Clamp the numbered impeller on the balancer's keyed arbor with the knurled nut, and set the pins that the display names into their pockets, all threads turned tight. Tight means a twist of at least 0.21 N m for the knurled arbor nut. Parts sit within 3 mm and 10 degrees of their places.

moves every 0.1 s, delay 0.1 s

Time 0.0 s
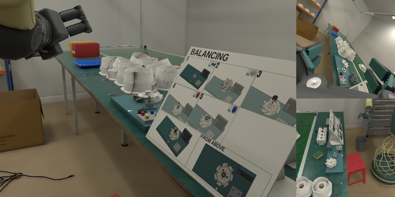C516 R449507410500507600591460502112e470410278

hold
B500500503
B501500512
B501500525
R500500502 B502500537
B502500547
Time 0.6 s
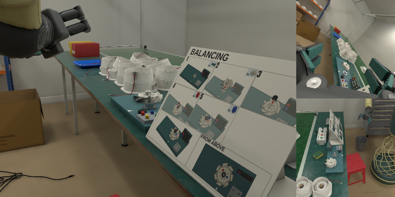C516 R446507416495507600591460507112e473410283

B503500557
R499500501 B503500565
B503500571
B504500575
R499500501 B504500577
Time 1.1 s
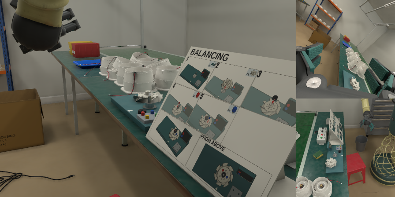C516 R430507442472507596587460528112e487410317

B504500577
B504500575
B504500571
B503500565
B503500557
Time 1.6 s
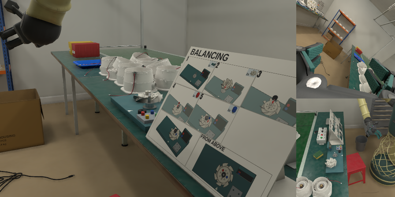C516 R405507466447507584576460551112e493410363

B502500547
B502500536
R501499499 B502500524
B501500512
R501500499
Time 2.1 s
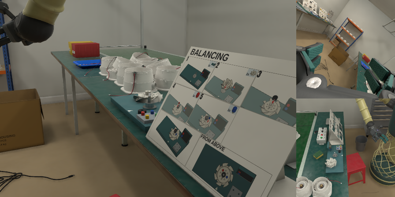C516 R390507476435507576568460561112e491410389

hold
R500500499
R500500500
hold
hold
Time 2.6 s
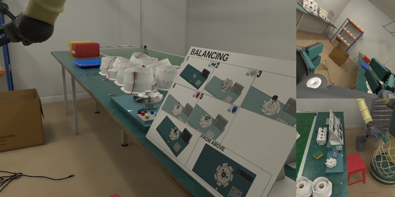C516 R390507476435507576568460561112e491410390

R501501500499500500500
R505502500497501500500
R513504500494502499500
R522508500489503498500
R533512500484504497500
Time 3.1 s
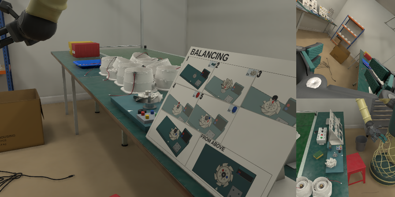C516 R394509476437512577569463563112e491409387

R542515500479506496500
R548517500477509496500
R550518500477511496500
R550518500477512495500
R551517501477513494500
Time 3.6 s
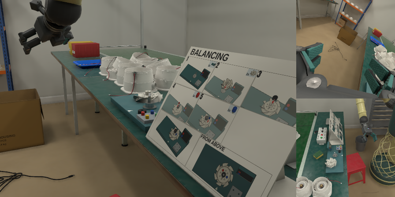C516 R418518475449545574576484562112e490399372

R550517500478514494500
R550518500479515493500
R550518500480517493500
R550517501482518492500
R550517501483518491500
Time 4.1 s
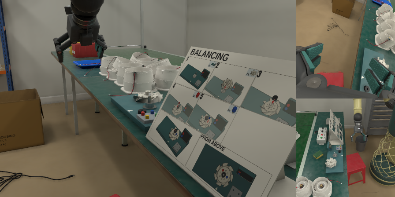C516 R442527475471573562589496546112e483389370

R550517501484519491500
R550517500485519490500
R550516500486519489500
R545515501488519489500
R539513501491517490500
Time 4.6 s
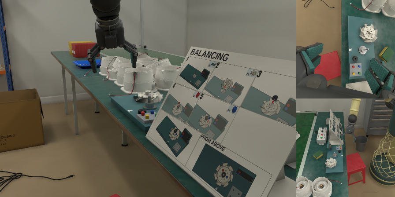C516 R473537474505591541599489511112e460379391

R529510501494512492500
R519506500496508494500
R509503500498504496500
R502501501
hold
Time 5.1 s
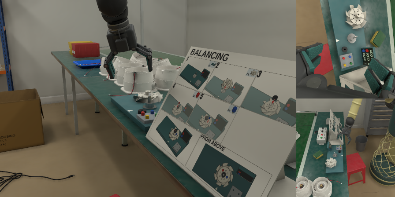C516 R484541474520593531598480496112e444380409

hold
R501504501499500500500
R503509503499500502500
R507521509498499505500
R512533514496498508500e563535489
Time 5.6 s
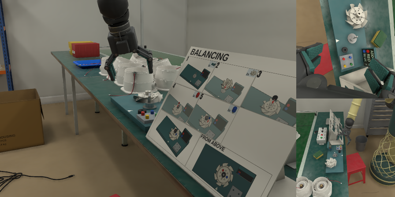C516 R485544475519594530598481497112e445381411

R515542517496498511500e575549485
R514543518496498511460e573556484
R511536514497499509460e555550488
R507526509499499506460e534536493
R502514504500499503460e516520497
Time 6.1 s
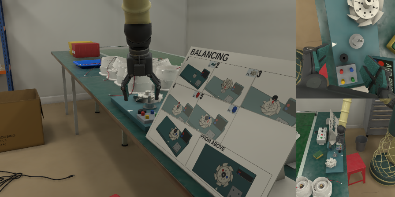C516 R492564484501597523600499500077e479406404

R500505501500500500470e505507500
R499501501e501502501
Re500500501
hold
hold
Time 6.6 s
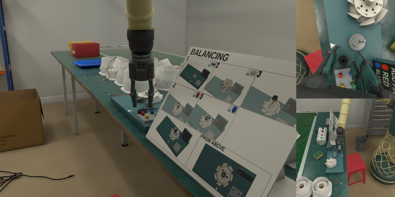C516 R492567484500597523600500501039e484411403

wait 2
R499502501
R499506501
R500511500
R500514500
R500512500
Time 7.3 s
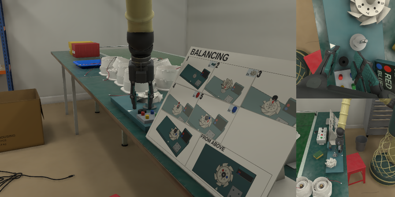C516 R492570485500597523600500501039e484413405

R500508500500500500476
hold
hold
hold
hold
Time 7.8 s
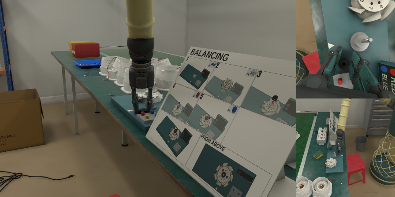C516 R492574485500597523600500501028e484416407

R499496500e499497498
R499493501500499500500e499496497
R496490507500495500500e502499496
R491490515499489500500e507505495
R483495527499481500500e512517498
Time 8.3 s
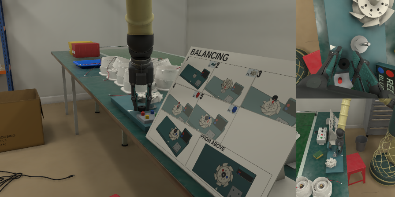C516 R491570487499597523600499506028e484415405

R477499538499474501500e515529502
R475500543500471501500
R475501542501471501500
R479503534501476501500
R485506525501482501500
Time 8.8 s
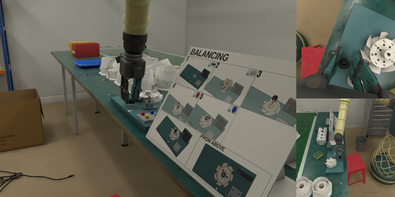C516 R479570507488598518585501553028e491430408

R491508514502490500500
R496509505
R500505500
R500502500500500500500
hold
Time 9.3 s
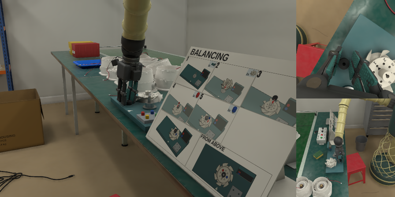C516 R476573512485597518578500563028e492438411

hold
hold
R500500499
hold
R500500500500500500511
hold
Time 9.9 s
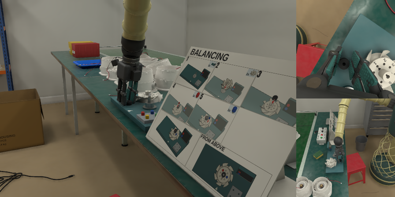C516 R476574512485597518578500563028e492439411

hold
hold
R500496500
R500491500
R500480501500502500500e496484497
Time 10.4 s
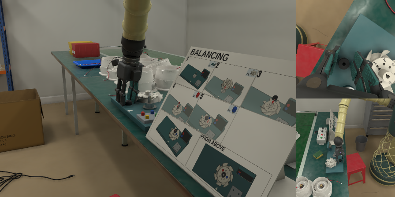C516 R476573512485597518578500563039e492438410

R502467502500505499500
R506465506500513498500
R512475510500524498500
R518487514501533497500e469471520
R522495517502539497500e459472530
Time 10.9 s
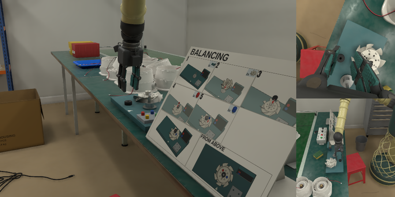C516 R479560515491597521589498546039e487426410

R522498517504541497503e453476535
R522498518507541497500e450481536
R523499517509541498500e448487537
R523501517511540499500
R519502515510534498500
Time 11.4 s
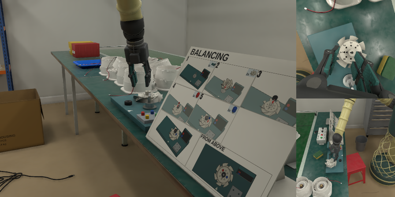C516 R491558523513595528596495472042e464415428

R514503511508525498500e465503525
R507504507506515499500e481505515
R503505503503507500500e493505507
R501504500e498503503
Re501501500
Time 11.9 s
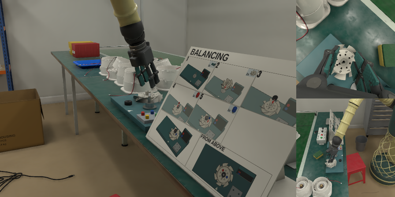C516 R498560528526591532577500436042e450417438

hold
hold
R501500500
hold
hold
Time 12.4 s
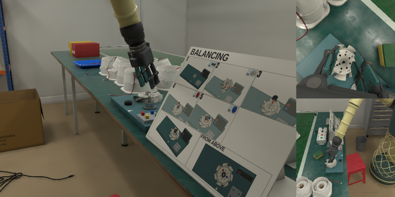C516 R498561528526591532577500436042e451417438

R500502499e503502499
R501506499e506505499
R502513500e506510502
R502516500e505512504
R500514499e501509504
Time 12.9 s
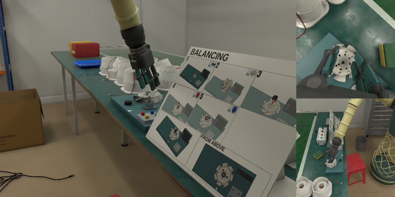C516 R499564528526591532577500436042e453419438

R499508499500500499468e499506504
R499503500e499502502
R500500500500500500500e499500501
Re499500500
R500499500
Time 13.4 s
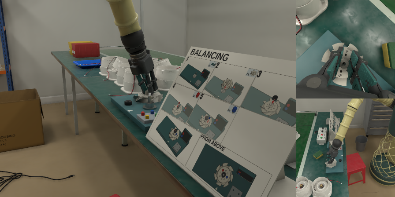C516 R499568528527591532577500436021e453422440

R499493499
R500484497500499500500
R500469487500495500500
R501458474499491500500
R502461461499486501500
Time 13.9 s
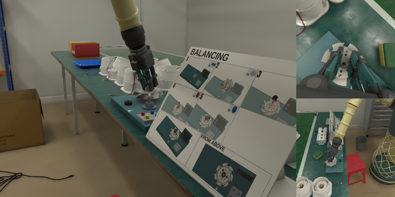C516 R499561526526591532579499438021e454416435

R501473453500483501500
R501491454500483501500
R501503461500485501500
R501509475500490501500
R501509487
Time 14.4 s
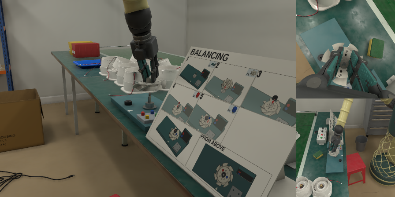C516 R499550504516591539593500462021e470402411

R500507495499499500500
R499503499
R500501500
hold
hold
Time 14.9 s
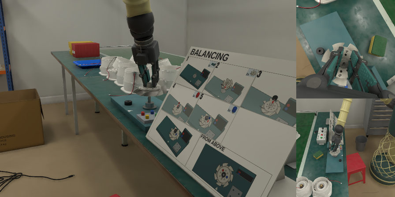C516 R500553500514591539594500466021e473403409

R499499500
hold
R499499500
hold
R499499501
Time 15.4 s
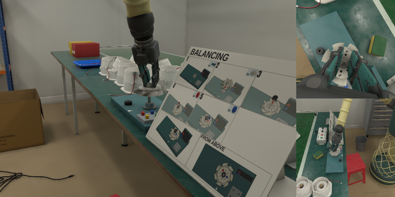C516 R500553500514591539594500466021e473403409

R499499500
hold
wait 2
R499501500
R499503499
R499506499
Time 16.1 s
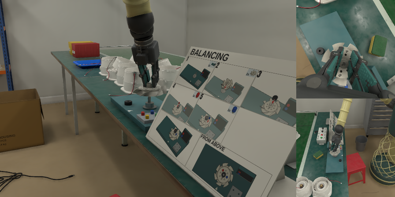C516 R499553501514591539594500466021e473403409

R499509500
R499510500
R500510500
R500511499
R500511500
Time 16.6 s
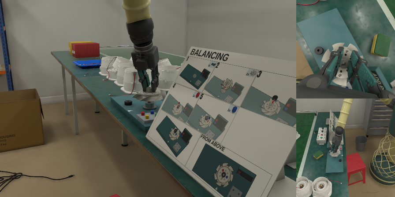C516 R499558500514591539594500466021e472406413

R499512499
R499511499
R500509499
R500508499
R500506499
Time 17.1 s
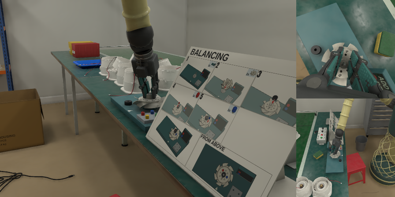C516 R499564500514591539594500466021e471409417

hold
hold
R500502500500500500518
hold
R499502500
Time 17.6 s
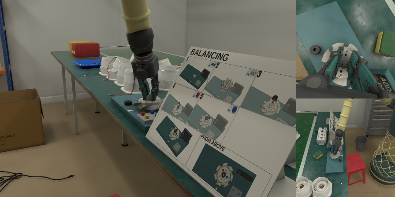C516 R499565500514591539594500466022e471410418

hold
R499500500
R499496501
R498488501499498499500
R496479502498495498500e503488487
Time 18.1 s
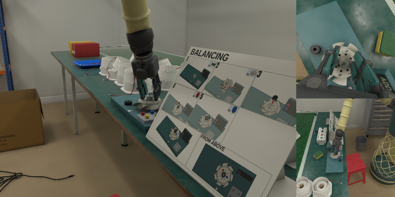C516 R499565500514591539594500466039e471410417

R491478503494488496500e513493481
R486485505489477494500e525505477
R483493507485468494500e531518480
R480498510484463494500e529526487
R477499511484461495500e525530494
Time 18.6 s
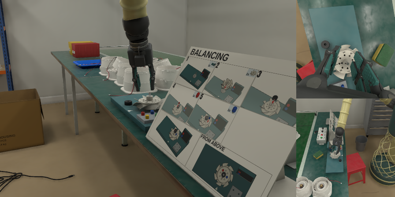C516 R493557503511595529599489499039e479410408

R475500510484460497500e518531502
R477502510485460499500e512530508
R478507510487461501500e508531512
R482512508490468502500
R487516505493479502500
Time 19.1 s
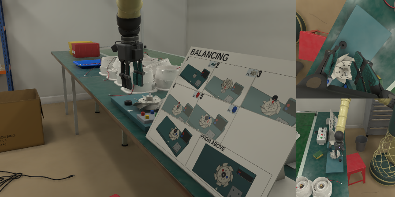C516 R481557508502600506572494569039e487426410

R493516502496489501500
R497514501499495500500
R499509501
hold
hold
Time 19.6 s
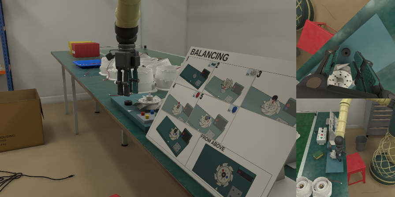C516 R478565510500600499556501583039e488434414

hold
R499502500
R500506500
R500512500
R500517500
R500518500
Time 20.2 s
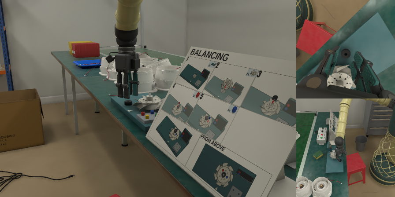C516 R478568510500600499556501583039e488436415

R500516500
R499510500
R500504500500500500475
hold
hold
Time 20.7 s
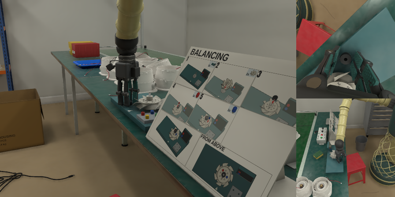C516 R478575510500600499556501583038e488441417

hold
R500498500
R499493500
R500485500500499500500e499489496
R503469498500491500500e502481488
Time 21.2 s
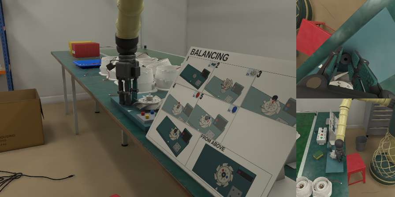C516 R478574510500600499556501583026e488440417

R506456496500482500500e507479480
R512457493500469500500e514486474
R517466490499458501500e518496472
R519481490499452501500e519506475
R519494489499450500500e519513477
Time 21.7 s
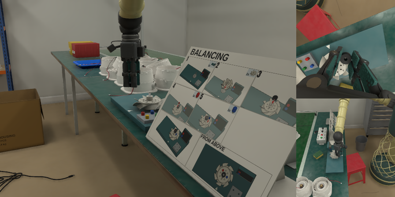C516 R483554507500600500515500599026e493432406

R519500489499450500500e517516481
R519501489500450500500e516515481
R519502489500450500500e515515482
R518503490500452500500e513515484
R515507492499461500500
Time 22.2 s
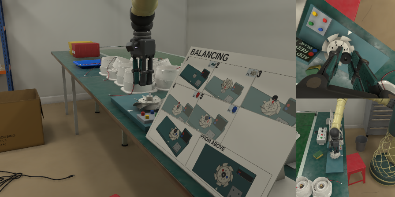C516 R492553502500600500435500576026e503440394

R511510494500472500500
R506509497500484500500
R501508498
R499504500
R499501501
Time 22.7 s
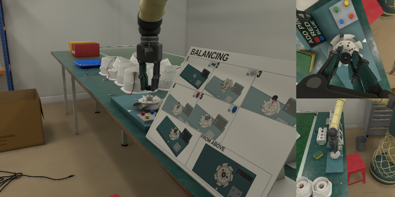C516 R498557498499600499405500532026e506446391

hold
hold
R500501500
R499502500
R499505500
R499507501
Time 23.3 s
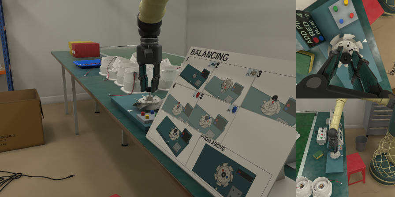C516 R498558498500600499405500532026e506446391

R500508501
R500507500
R499506499
R499502500500503500500
R498500499500516500500
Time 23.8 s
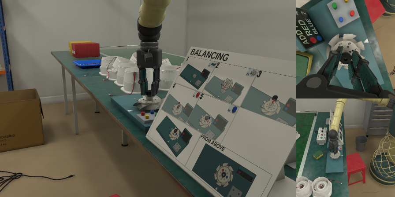C516 R498562499500600500405500532026e506448392

R498500499500530500500e495490506
R498500500500542500500e491483510
R498500500500550500500
R498500500500553500500e490483509
R498500500500554500500
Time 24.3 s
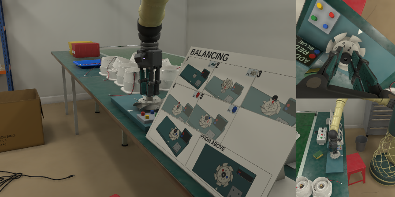C516 R498562499500600500440500580026e503443395

R498500500500554499500
R498500500500554499500
R498500501500554500500e488484511
R498499501500555500500
R497499501500556500500
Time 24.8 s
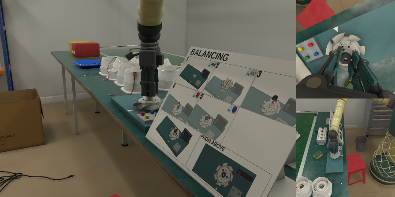C516 R498562499500600500535501594026e498435400

R497499501500556500500e483482514
R497499501500556499500
R497499501500558499500e479481517
R497499501500559500500e477481518
R497499501500559500500
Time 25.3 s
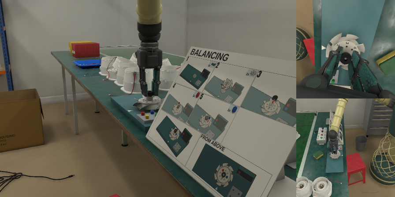C516 R498562498500600499599500516026e489426408

R497499501500559499500
R497499501500559499500e472484521
R497499501500559499500
R498499501500559499500e469486522
R498498501500558499500
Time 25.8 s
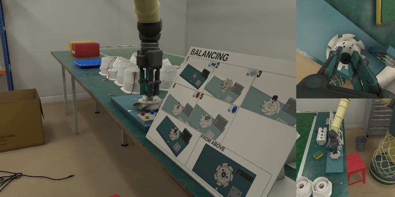C516 R498562498499600499559500419026e476418418

R498498501500555499500
R498498501500553499500e480494514
R498498501500552499500e489497507
R498498501500551500500
R498498501500547500500e501500499
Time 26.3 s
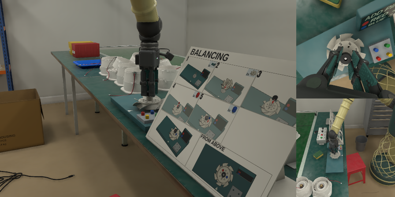C516 R499563498500600500462500408026e466414425

R498498501500542500500e510501493
R498498501500530500500e513502491
R498498501500514500500
R498498501500504500500e506501495
Re504501496
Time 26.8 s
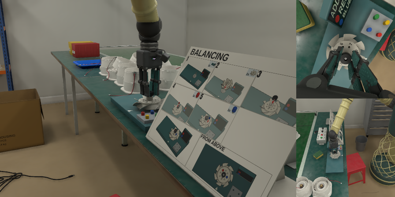C516 R499563498500600499415500447026e469415424

hold
hold
R498498501500500500511
hold
hold
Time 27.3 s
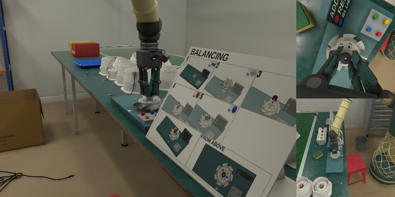C516 R498563498500600499415500448028e470415423

hold
hold
R500500500500496500500
R499500500500489500500e515505489
R500500499500474501500
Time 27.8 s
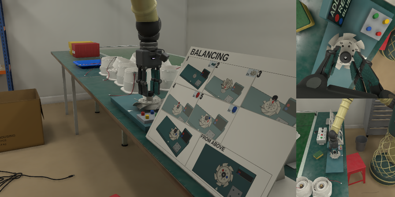C516 R498562499500600499416500446037e470415422

R501500499500457501500
R501500500500447500500
R499500500500443500500
R499500500500442500500e524515481
R500500499500442500500
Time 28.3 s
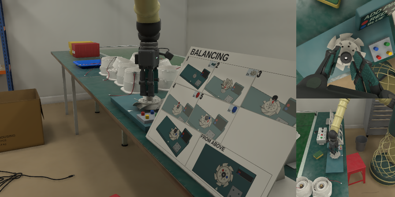C516 R498562499500600499480499402037e484422412

R501500500500445501500
R500501500500451501500e517516487
R500500500500454500500e509508492
R498499500500451500500
R499500500500447500500e513514489
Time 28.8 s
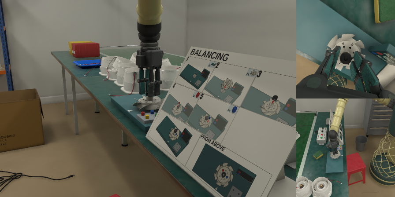C516 R498562499500600499571500429037e493429404

R501500499500446501500
R500500500500446501500
R499500500500447500500
R499500500500447500500e509513492
R499500500500447500500
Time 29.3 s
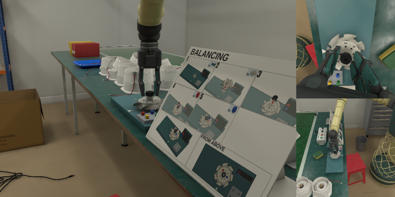C516 R498562498500600500598500522037e500438398

R500500500500447500500
R500501500499447500500
R500500500499447500500
R499500500500447501500
R499500500500447501500
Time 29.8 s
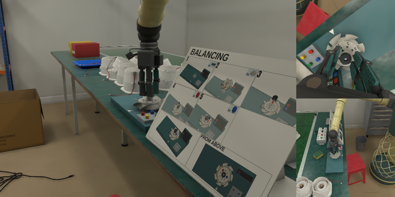C516 R498562499500600499544500590037e504445394

R500500500500447500500
R500500500500447500500
R499500500500447500500e508521492
R499500500500447500500e510528489
R500501499500448500500
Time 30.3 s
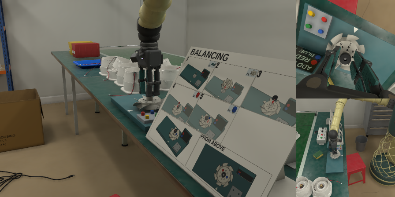C516 R498562499500600500440500580037e508453390

R500500500500461500500
R499500500499478500478
R499499501500491500500
hold
R499499500500500500500
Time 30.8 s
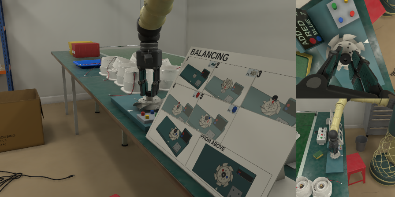C516 R498562499500600499405500532027e510459388

hold
R498499501500505500500
R499499500500513500500
R499499500500526500500
R498499501500541500500
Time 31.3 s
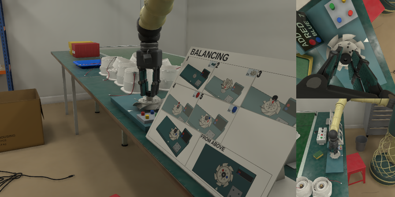C516 R498562499500600499407500537026e510458388

R499499500500549500500e496488505
R499499500500551500500
R499499500500551499500
R499499500500551499500
R499499500500551499500
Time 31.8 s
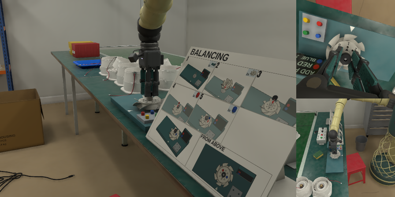C516 R498562499499600499462500592026e508454390

R499499500500552499500
R499499500500552500500
R499499500500553500500
R499499499500553499500
R499499499500553499500e493485507
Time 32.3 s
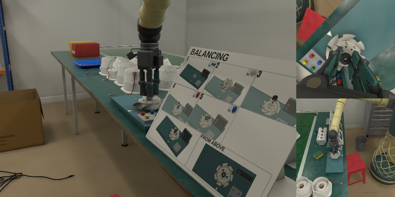C516 R498562499500600500563501577026e506449392

R499499499500553499500
R499499499500553499500
R499499499500553499500
R498499499500553499500
R498498499500553499500
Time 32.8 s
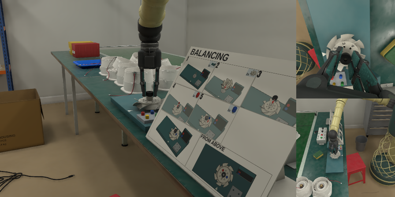C516 R498563499499600500600501499026e503442396

R498498499500553499500e488482511
R498498499499554499500
R498498499499555499500
R498498500500556500500
R498498500500556500500e482480516
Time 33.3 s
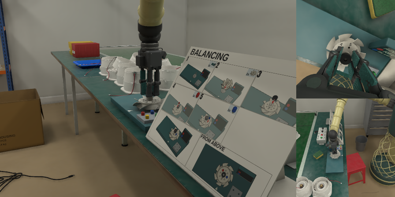C516 R499563499500600500543500410026e497434401

R497498501499556500500
R497498501499557499500
R497498501500556499500
R497498501500554500500
R497497501500540500500
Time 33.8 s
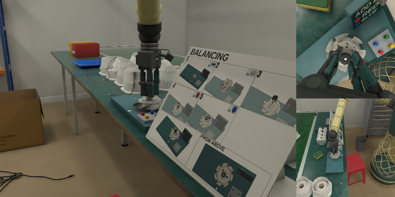C516 R499563498500600500451500413026e488425409

R497497502500522500500
R497497502500509500500
R497497502500503500500
hold
hold
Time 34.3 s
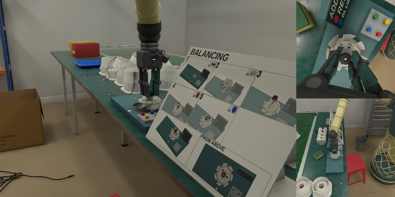C516 R499563498500600500414500448026e483422413

R497497502500499500510
hold
R498498500
hold
R501501499500498500500
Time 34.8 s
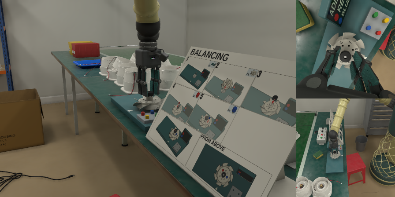C516 R498562499500600499415500448036e483421413

R500500500500491500500
R499499500500481500500
R500500500500464500500
R500500500500450501500e518514486
R501500500500445501500
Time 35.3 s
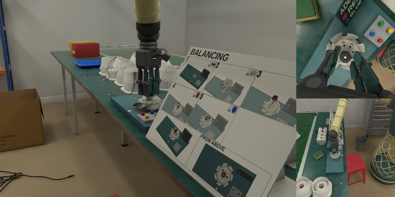C516 R498562499500600500428500431036e487424410

R500500500500445500500
R499500500500445500500
R499500500500444500500
R500500500500446500500
R500500500500447500500
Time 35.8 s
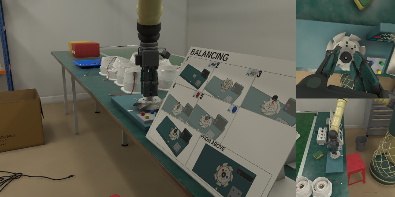C516 R498562499500600500532500405036e496433402

R500500500500447500500e514520487
R500500499500447500500
R500501499500447501500
R500500500499447501500
R499500500499447500500
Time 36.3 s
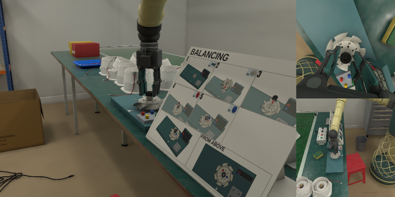C516 R498562498500600500597500476036e503442395

R499500501500447500500
R499500500500447500500
R500500500500447500500
R500500500500447501500
R499500500500448501500
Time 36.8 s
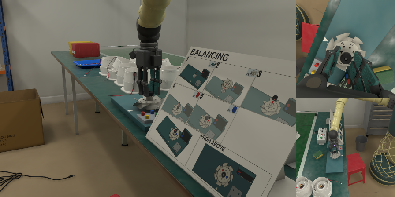C516 R498562498500600499573500569036e506449392

R500500500500449500500
R499500500500449500500
R500500500500449500500
R500500500500450500500
R499500500499450500500
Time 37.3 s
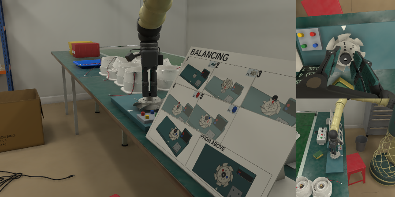C516 R498562499500600500484500599036e508454389

R499500500499449500500e503511497
R499500500500448500500
R500500500500452501500
R500499500500468500500
R500499500500484500478
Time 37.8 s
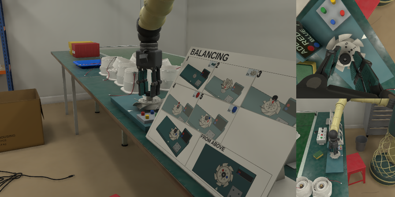C516 R498562498500600500411500545036e510459388

R499499500500494500500
hold
R499500500
R499500500500502500500
R499500500500508500500
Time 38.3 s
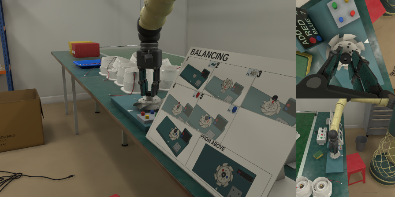C516 R498562499500600500405500532026e510460387

R499500500500517500500
R499500500500532500500
R499500500500545500500
R499500500500550500500e496488505
R499500500500551499500
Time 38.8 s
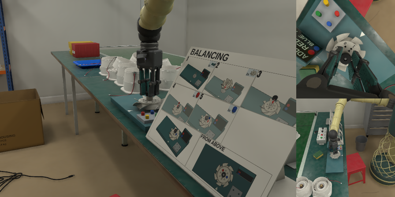C516 R498562499500600500429500570026e510458388

R499500500500551499500
R499500500500551500500
R499500499500550500500
R499500499500550500500
R499500499500551500500
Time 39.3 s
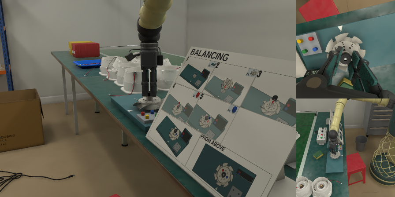C516 R498562499500600500516500599026e508452390

R499500499500552499500
R499500499500552499500
R499500499500553499500
R499500499500553499500
R498499499500553499500
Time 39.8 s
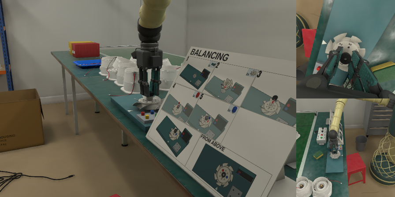C516 R498562499500600499591501542026e505447393

R498499499500553499500
R498499499500553499500
R498499499500553499500
R498499499500553499500e489483512
R498499500499553500500
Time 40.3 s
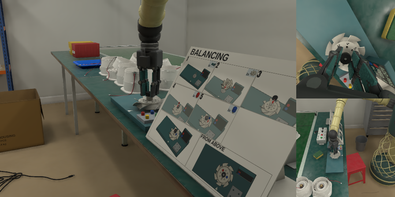C516 R498563499500600500584500446026e502441396

R498499500499554500500
R498499500500554500500
R497499500500555499500
R497499501500556499500e482481516
R497499501500555500500
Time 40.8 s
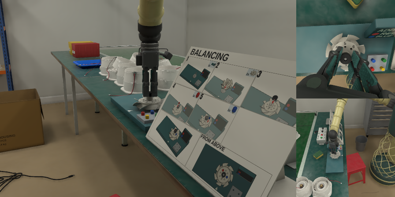C516 R499563498500600500498500400026e496433402

R497499501500554500500
R497499501500552500500
R497499501500538500500
R497499501500521500500
R497499501500509500500
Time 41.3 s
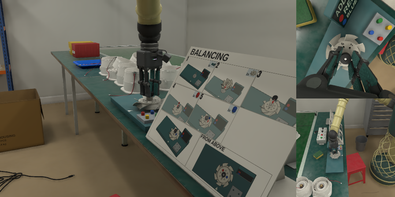C516 R498563498500600500419500442026e488425409

hold
hold
R497499502500499500510
R498499501
Re497497502
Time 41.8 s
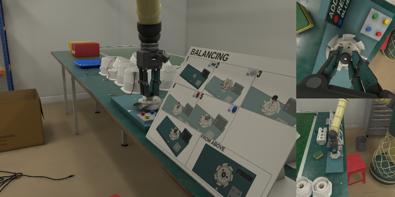C516 R498563498500600499414500449027e487424410

hold
hold
R500500500500494500500
R500499500500486500500
R500500500500470500500
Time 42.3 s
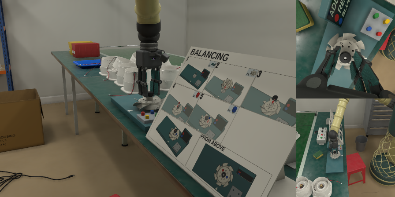C516 R498563499500600500416500445036e486424410

R500500500500454500500
R500500499500447500500
R500500500500445500500
R499500500500444500500
R500500500500444500500
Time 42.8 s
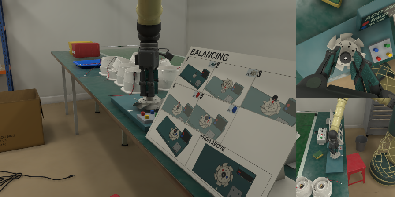C516 R498562498500600500472500404036e494431403

R500500500500445501500
R500500500499447501500e514521488
R500500499500447500500
R499501500500447500500
R499500500500447500500
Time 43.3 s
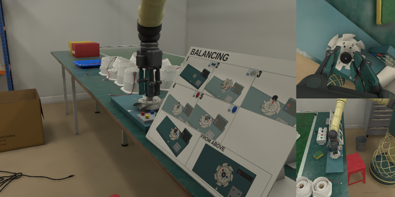C516 R498562499500600499568500427036e502441396

R500500500500447500500
R500500500500447500500
R499500500500447500500
R499500500500447501500
R500500499499449501500
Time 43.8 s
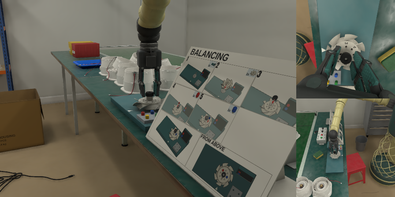C516 R498562499500600500596500528036e506448392

R500500500500452500500
R499500500500466500500
R499500500500483500478
hold
R500500500500499500500
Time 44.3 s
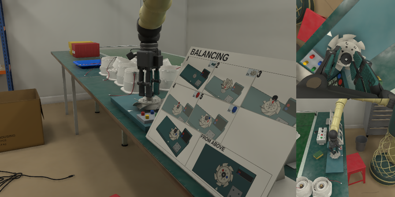C516 R498563498500600500555500583036e508452390

hold
hold
R498500500500506500500
R498500500500514500500
R498500500500529500500e494486506
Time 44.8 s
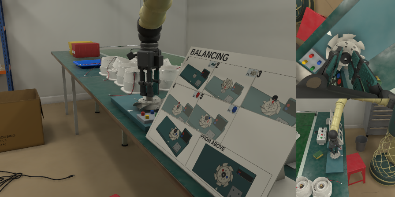C516 R498562499500600500557500582026e508452390

R499500500500544500500
R498500500500552500500
R499500500500554500500
R498500500500554500500
R498500500500553500500e491484509
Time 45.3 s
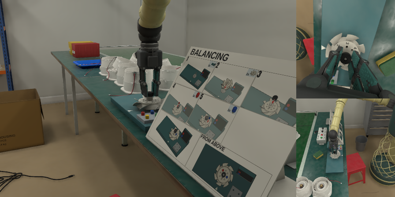C516 R498563499500600500598500519026e505446394

R498500500500553500500
R498500500500554499500
R498499500500554499500
R498499500500553500500
R498499500500553500500
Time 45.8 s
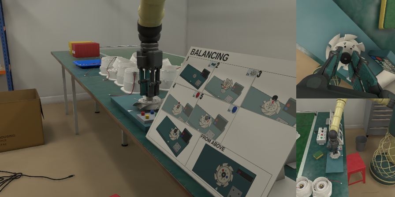C516 R498563499500600500569500427026e500438398

R498499500500554500500
R498499500500555500500
R498499500500553500500e483482515
R498499500500549500500
R498499500500534499500
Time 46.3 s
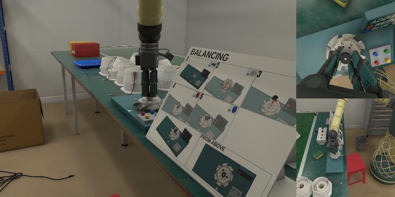C516 R498563498499600500476500403026e493430404

R498499500500518499500
hold
R498499500500503501500
hold
hold
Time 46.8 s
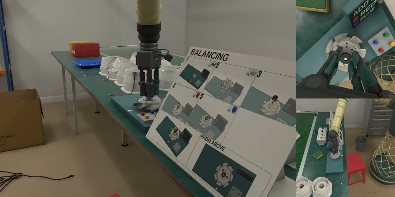C516 R498563498500600500447500415026e490427407

R498499500500502500511
hold
hold
hold
R500498500
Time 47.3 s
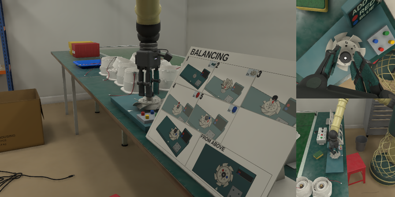C516 R498563498500600500446500416037e490426407

R500495500
R500490500500499500500
R499484498500497500500
R497483491499491501500
R493489478499478502500
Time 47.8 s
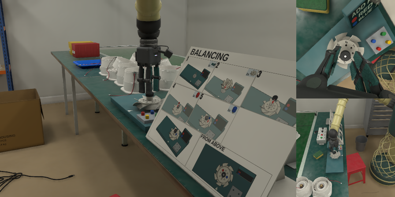C516 R498560498500600500446500416037e490424405

R489496466499466502500
R487500456500457502500
R485502454500453503485
R485506456500455503500
R487512464499463503500
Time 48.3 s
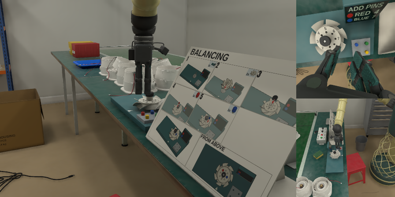C516 R492556480498600499509499400032e499422387

R492518477499476502500
R496520488499488501500
R499516495500496501500
R500510499
R500505500500500500500
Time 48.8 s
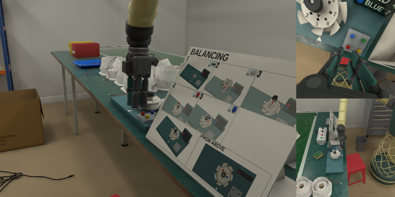C516 R488564468495600497548500412022e504427380

hold
hold
hold
R500502500
R499505501
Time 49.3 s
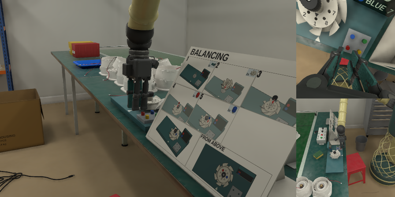C516 R488566468495600497548500412022e504428380

R499510501
R500513500
R500511499
R500507499500500500478
hold
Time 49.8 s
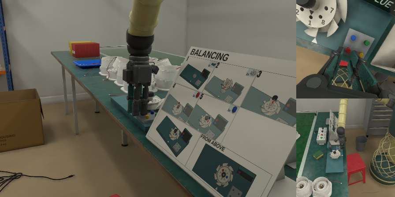C516 R488571468495600497548500412022e505431382

hold
hold
hold
hold
hold
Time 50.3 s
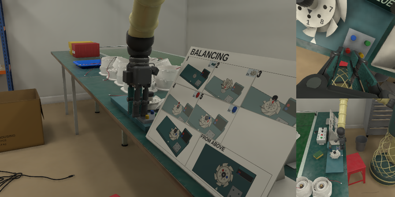C516 R488571468495600497548500412020e505431382

hold
R499499500
R499494500
R500486501
R500472502500496500500
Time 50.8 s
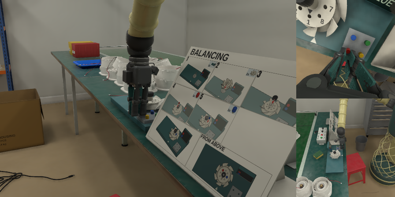C516 R488570468495600497548500412010e505431382

R500463503501490500500
R502467508501478500500
R504481513501465501500
R506492517502456501500
R506499518503452500500
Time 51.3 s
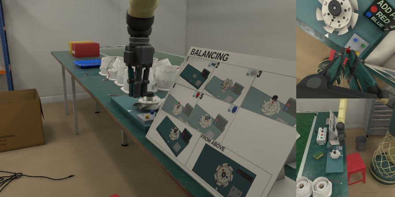C516 R489556472496600498573501432010e505427376

R505500519503450500500
R505500519503449500500
R506500519503450499500
R506501518503450499500
R505500518502450499500
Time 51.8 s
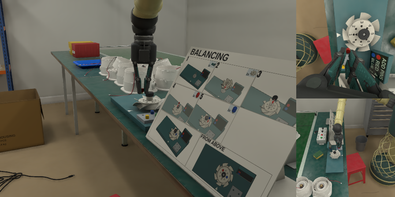C516 R493555482497600500598503518010e508437378

R506499518502450499500
R505500518502450499500
R505500518502449498500
R505500518502449498500
R505500518501450498500
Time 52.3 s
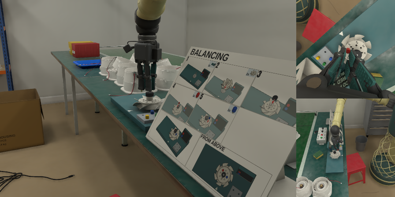C516 R496555491499600501543499590010e509445382

R505500519501450498500
R506500519501449498500
R506500518501449497500
R505500518501450497500
R505500517501452497500
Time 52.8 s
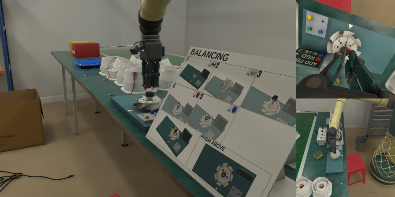C516 R500555501500600503451498587010e508452388

R505500516501457498500
R503505511501468498500
R502507507501481498500
R500508503500491499500
R500506501
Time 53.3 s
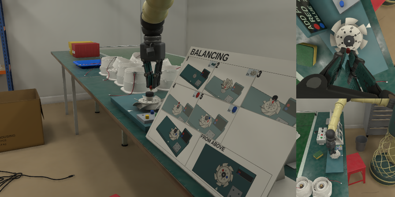C516 R502557509502600505407500538010e507458393

hold
hold
hold
R500501500
R500503500
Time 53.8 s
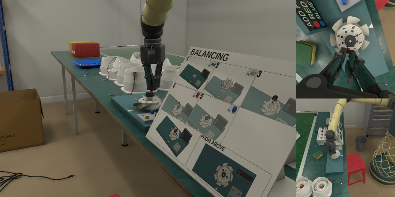C516 R502559509502600505406500535010e507459393

R500506500
R500509500
R500511500
R500511500
R499510500
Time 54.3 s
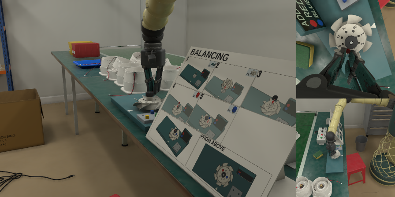C516 R502563509502600505406500535010e507461394

R499509500
hold
R500501500
hold
hold
R500500500500500500510
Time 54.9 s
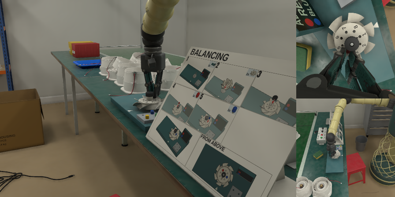C516 R502566509502600505406500535010e507463395

R499500500500500500509
hold
hold
R500497500
R500493500
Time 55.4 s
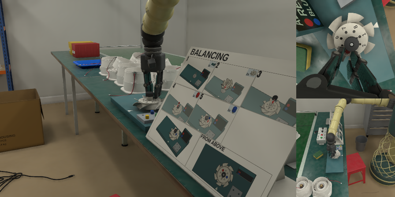C516 R502566509502600505406500535019e507463395

R500484500
R499474500
R500472495500504500500
R501480486500511500500
R503490473499521500500
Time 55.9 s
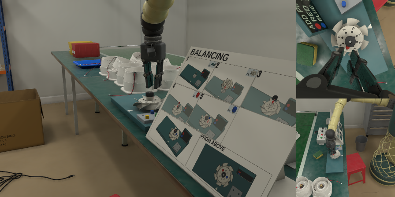C516 R502556507502600505408500540019e508457392

R504496459499531500500
R504499451500536500503
R504503449500538500500
R504509456500535500500
R503516466500527501500
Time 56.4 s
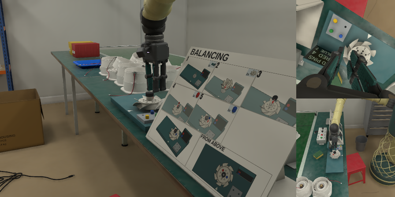C516 R504555484505600503447500585019e513450374

R502521477499517501500
R501522489499508500500
R500517498
R499510501
R499504500
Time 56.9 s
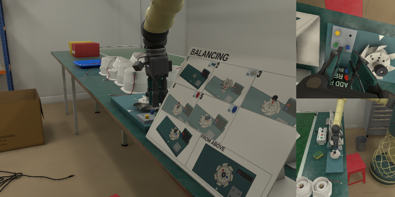C516 R505565476505600501467500594022e515452368

hold
hold
hold
R499499501
hold
R500501501
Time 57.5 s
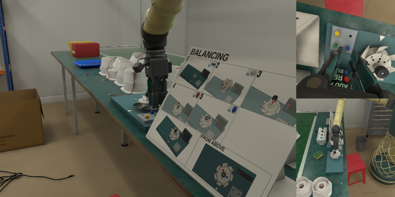C516 R505566476505600501467500594022e515453368

R500503500
R500507500
R499511500
R499512500
R499508500
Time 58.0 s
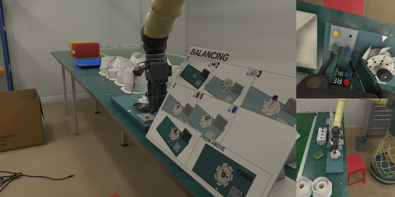C516 R505569476505600501467500594022e515454369

R500504500500500500477
hold
hold
hold
hold
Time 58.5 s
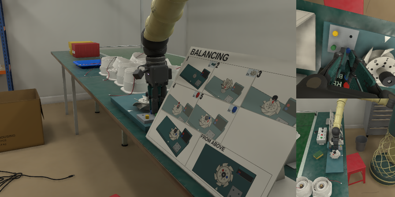C516 R505571476505600501466500594010e515455370

hold
R499497500
R499492500
R499481500500502500500
R499469502500506500500
R499467505500516500500
R498476509500529501500
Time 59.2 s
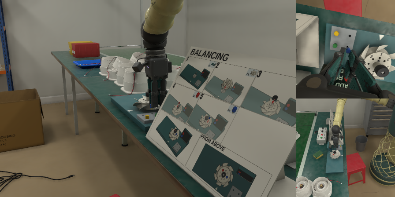C516 R505566476505600501469500595010e515451368

R497487513500540501500
R497495515500546501500
R496499515500549500500
R497500515500550500500
R496501515500547500500
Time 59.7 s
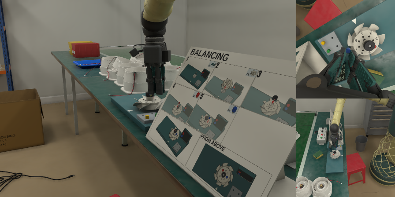C516 R504557482503600499534500594010e512446375

R497502513499543499500
R498503510499533499500
R498503506500519499500
R499503502500508499500
R499502501
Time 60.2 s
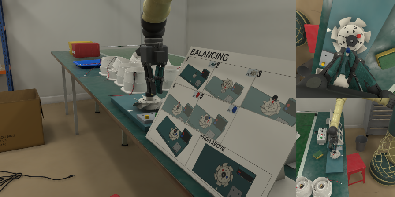C516 R503558489502600495590500544010e508445385

hold
R499500501500500500500
R500499499
hold
hold
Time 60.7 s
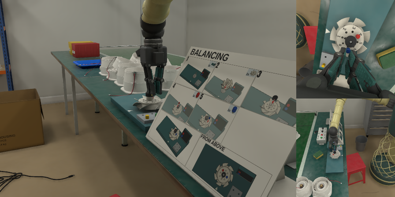C516 R503559489502600495591500542010e508445385

R500501500
R501503499
R500507499
R500510499
R500511500
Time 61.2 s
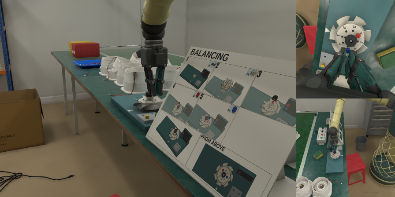C516 R503560488502600495591500542010e508446385

R500510500
R499509500
R499508500
R499505500
hold
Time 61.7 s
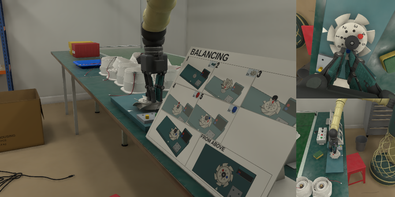C516 R503566488502600495591500542010e508449386

R500500500
hold
hold
R500500500500500500510
R500500500500500500509
hold
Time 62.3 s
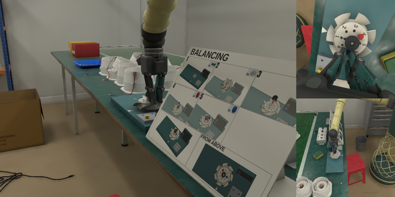C516 R503566488502600495591500542016e508449387

R499500500
R499499500
R499494500
R499486500
R500474500
R499465500
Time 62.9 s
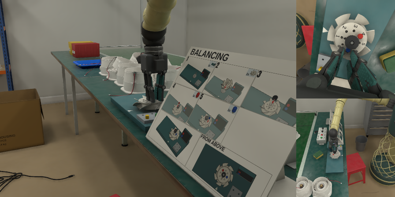C516 R503564488502600495591500542019e508448386

R498468500502500499500
R496479499504500498500
R491486499509500495500
R485488500514500492540
R480487499518500490540
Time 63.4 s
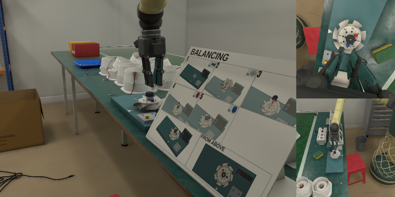C516 R501550488506600502591493542019e509439379

R479487498519500490540
R482489499516499492540
R488493499511499494540
R494497500506500497538
hold
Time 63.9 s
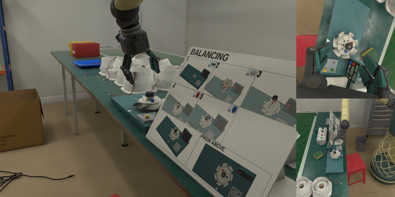C516 R492544488522593531587467537098e509430370

hold
R499500500
hold
hold
hold
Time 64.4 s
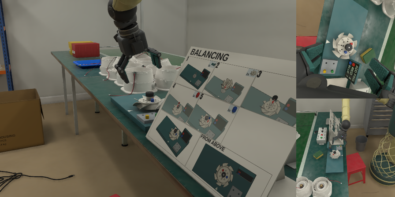C516 R491544488522592533587466536112e509430369

hold
hold
hold
hold
hold
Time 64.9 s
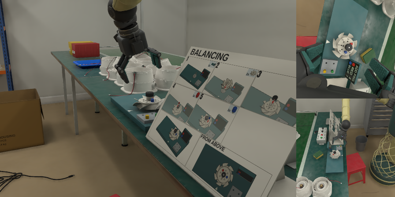C516 R491544488522592532587466536112e509430369

done
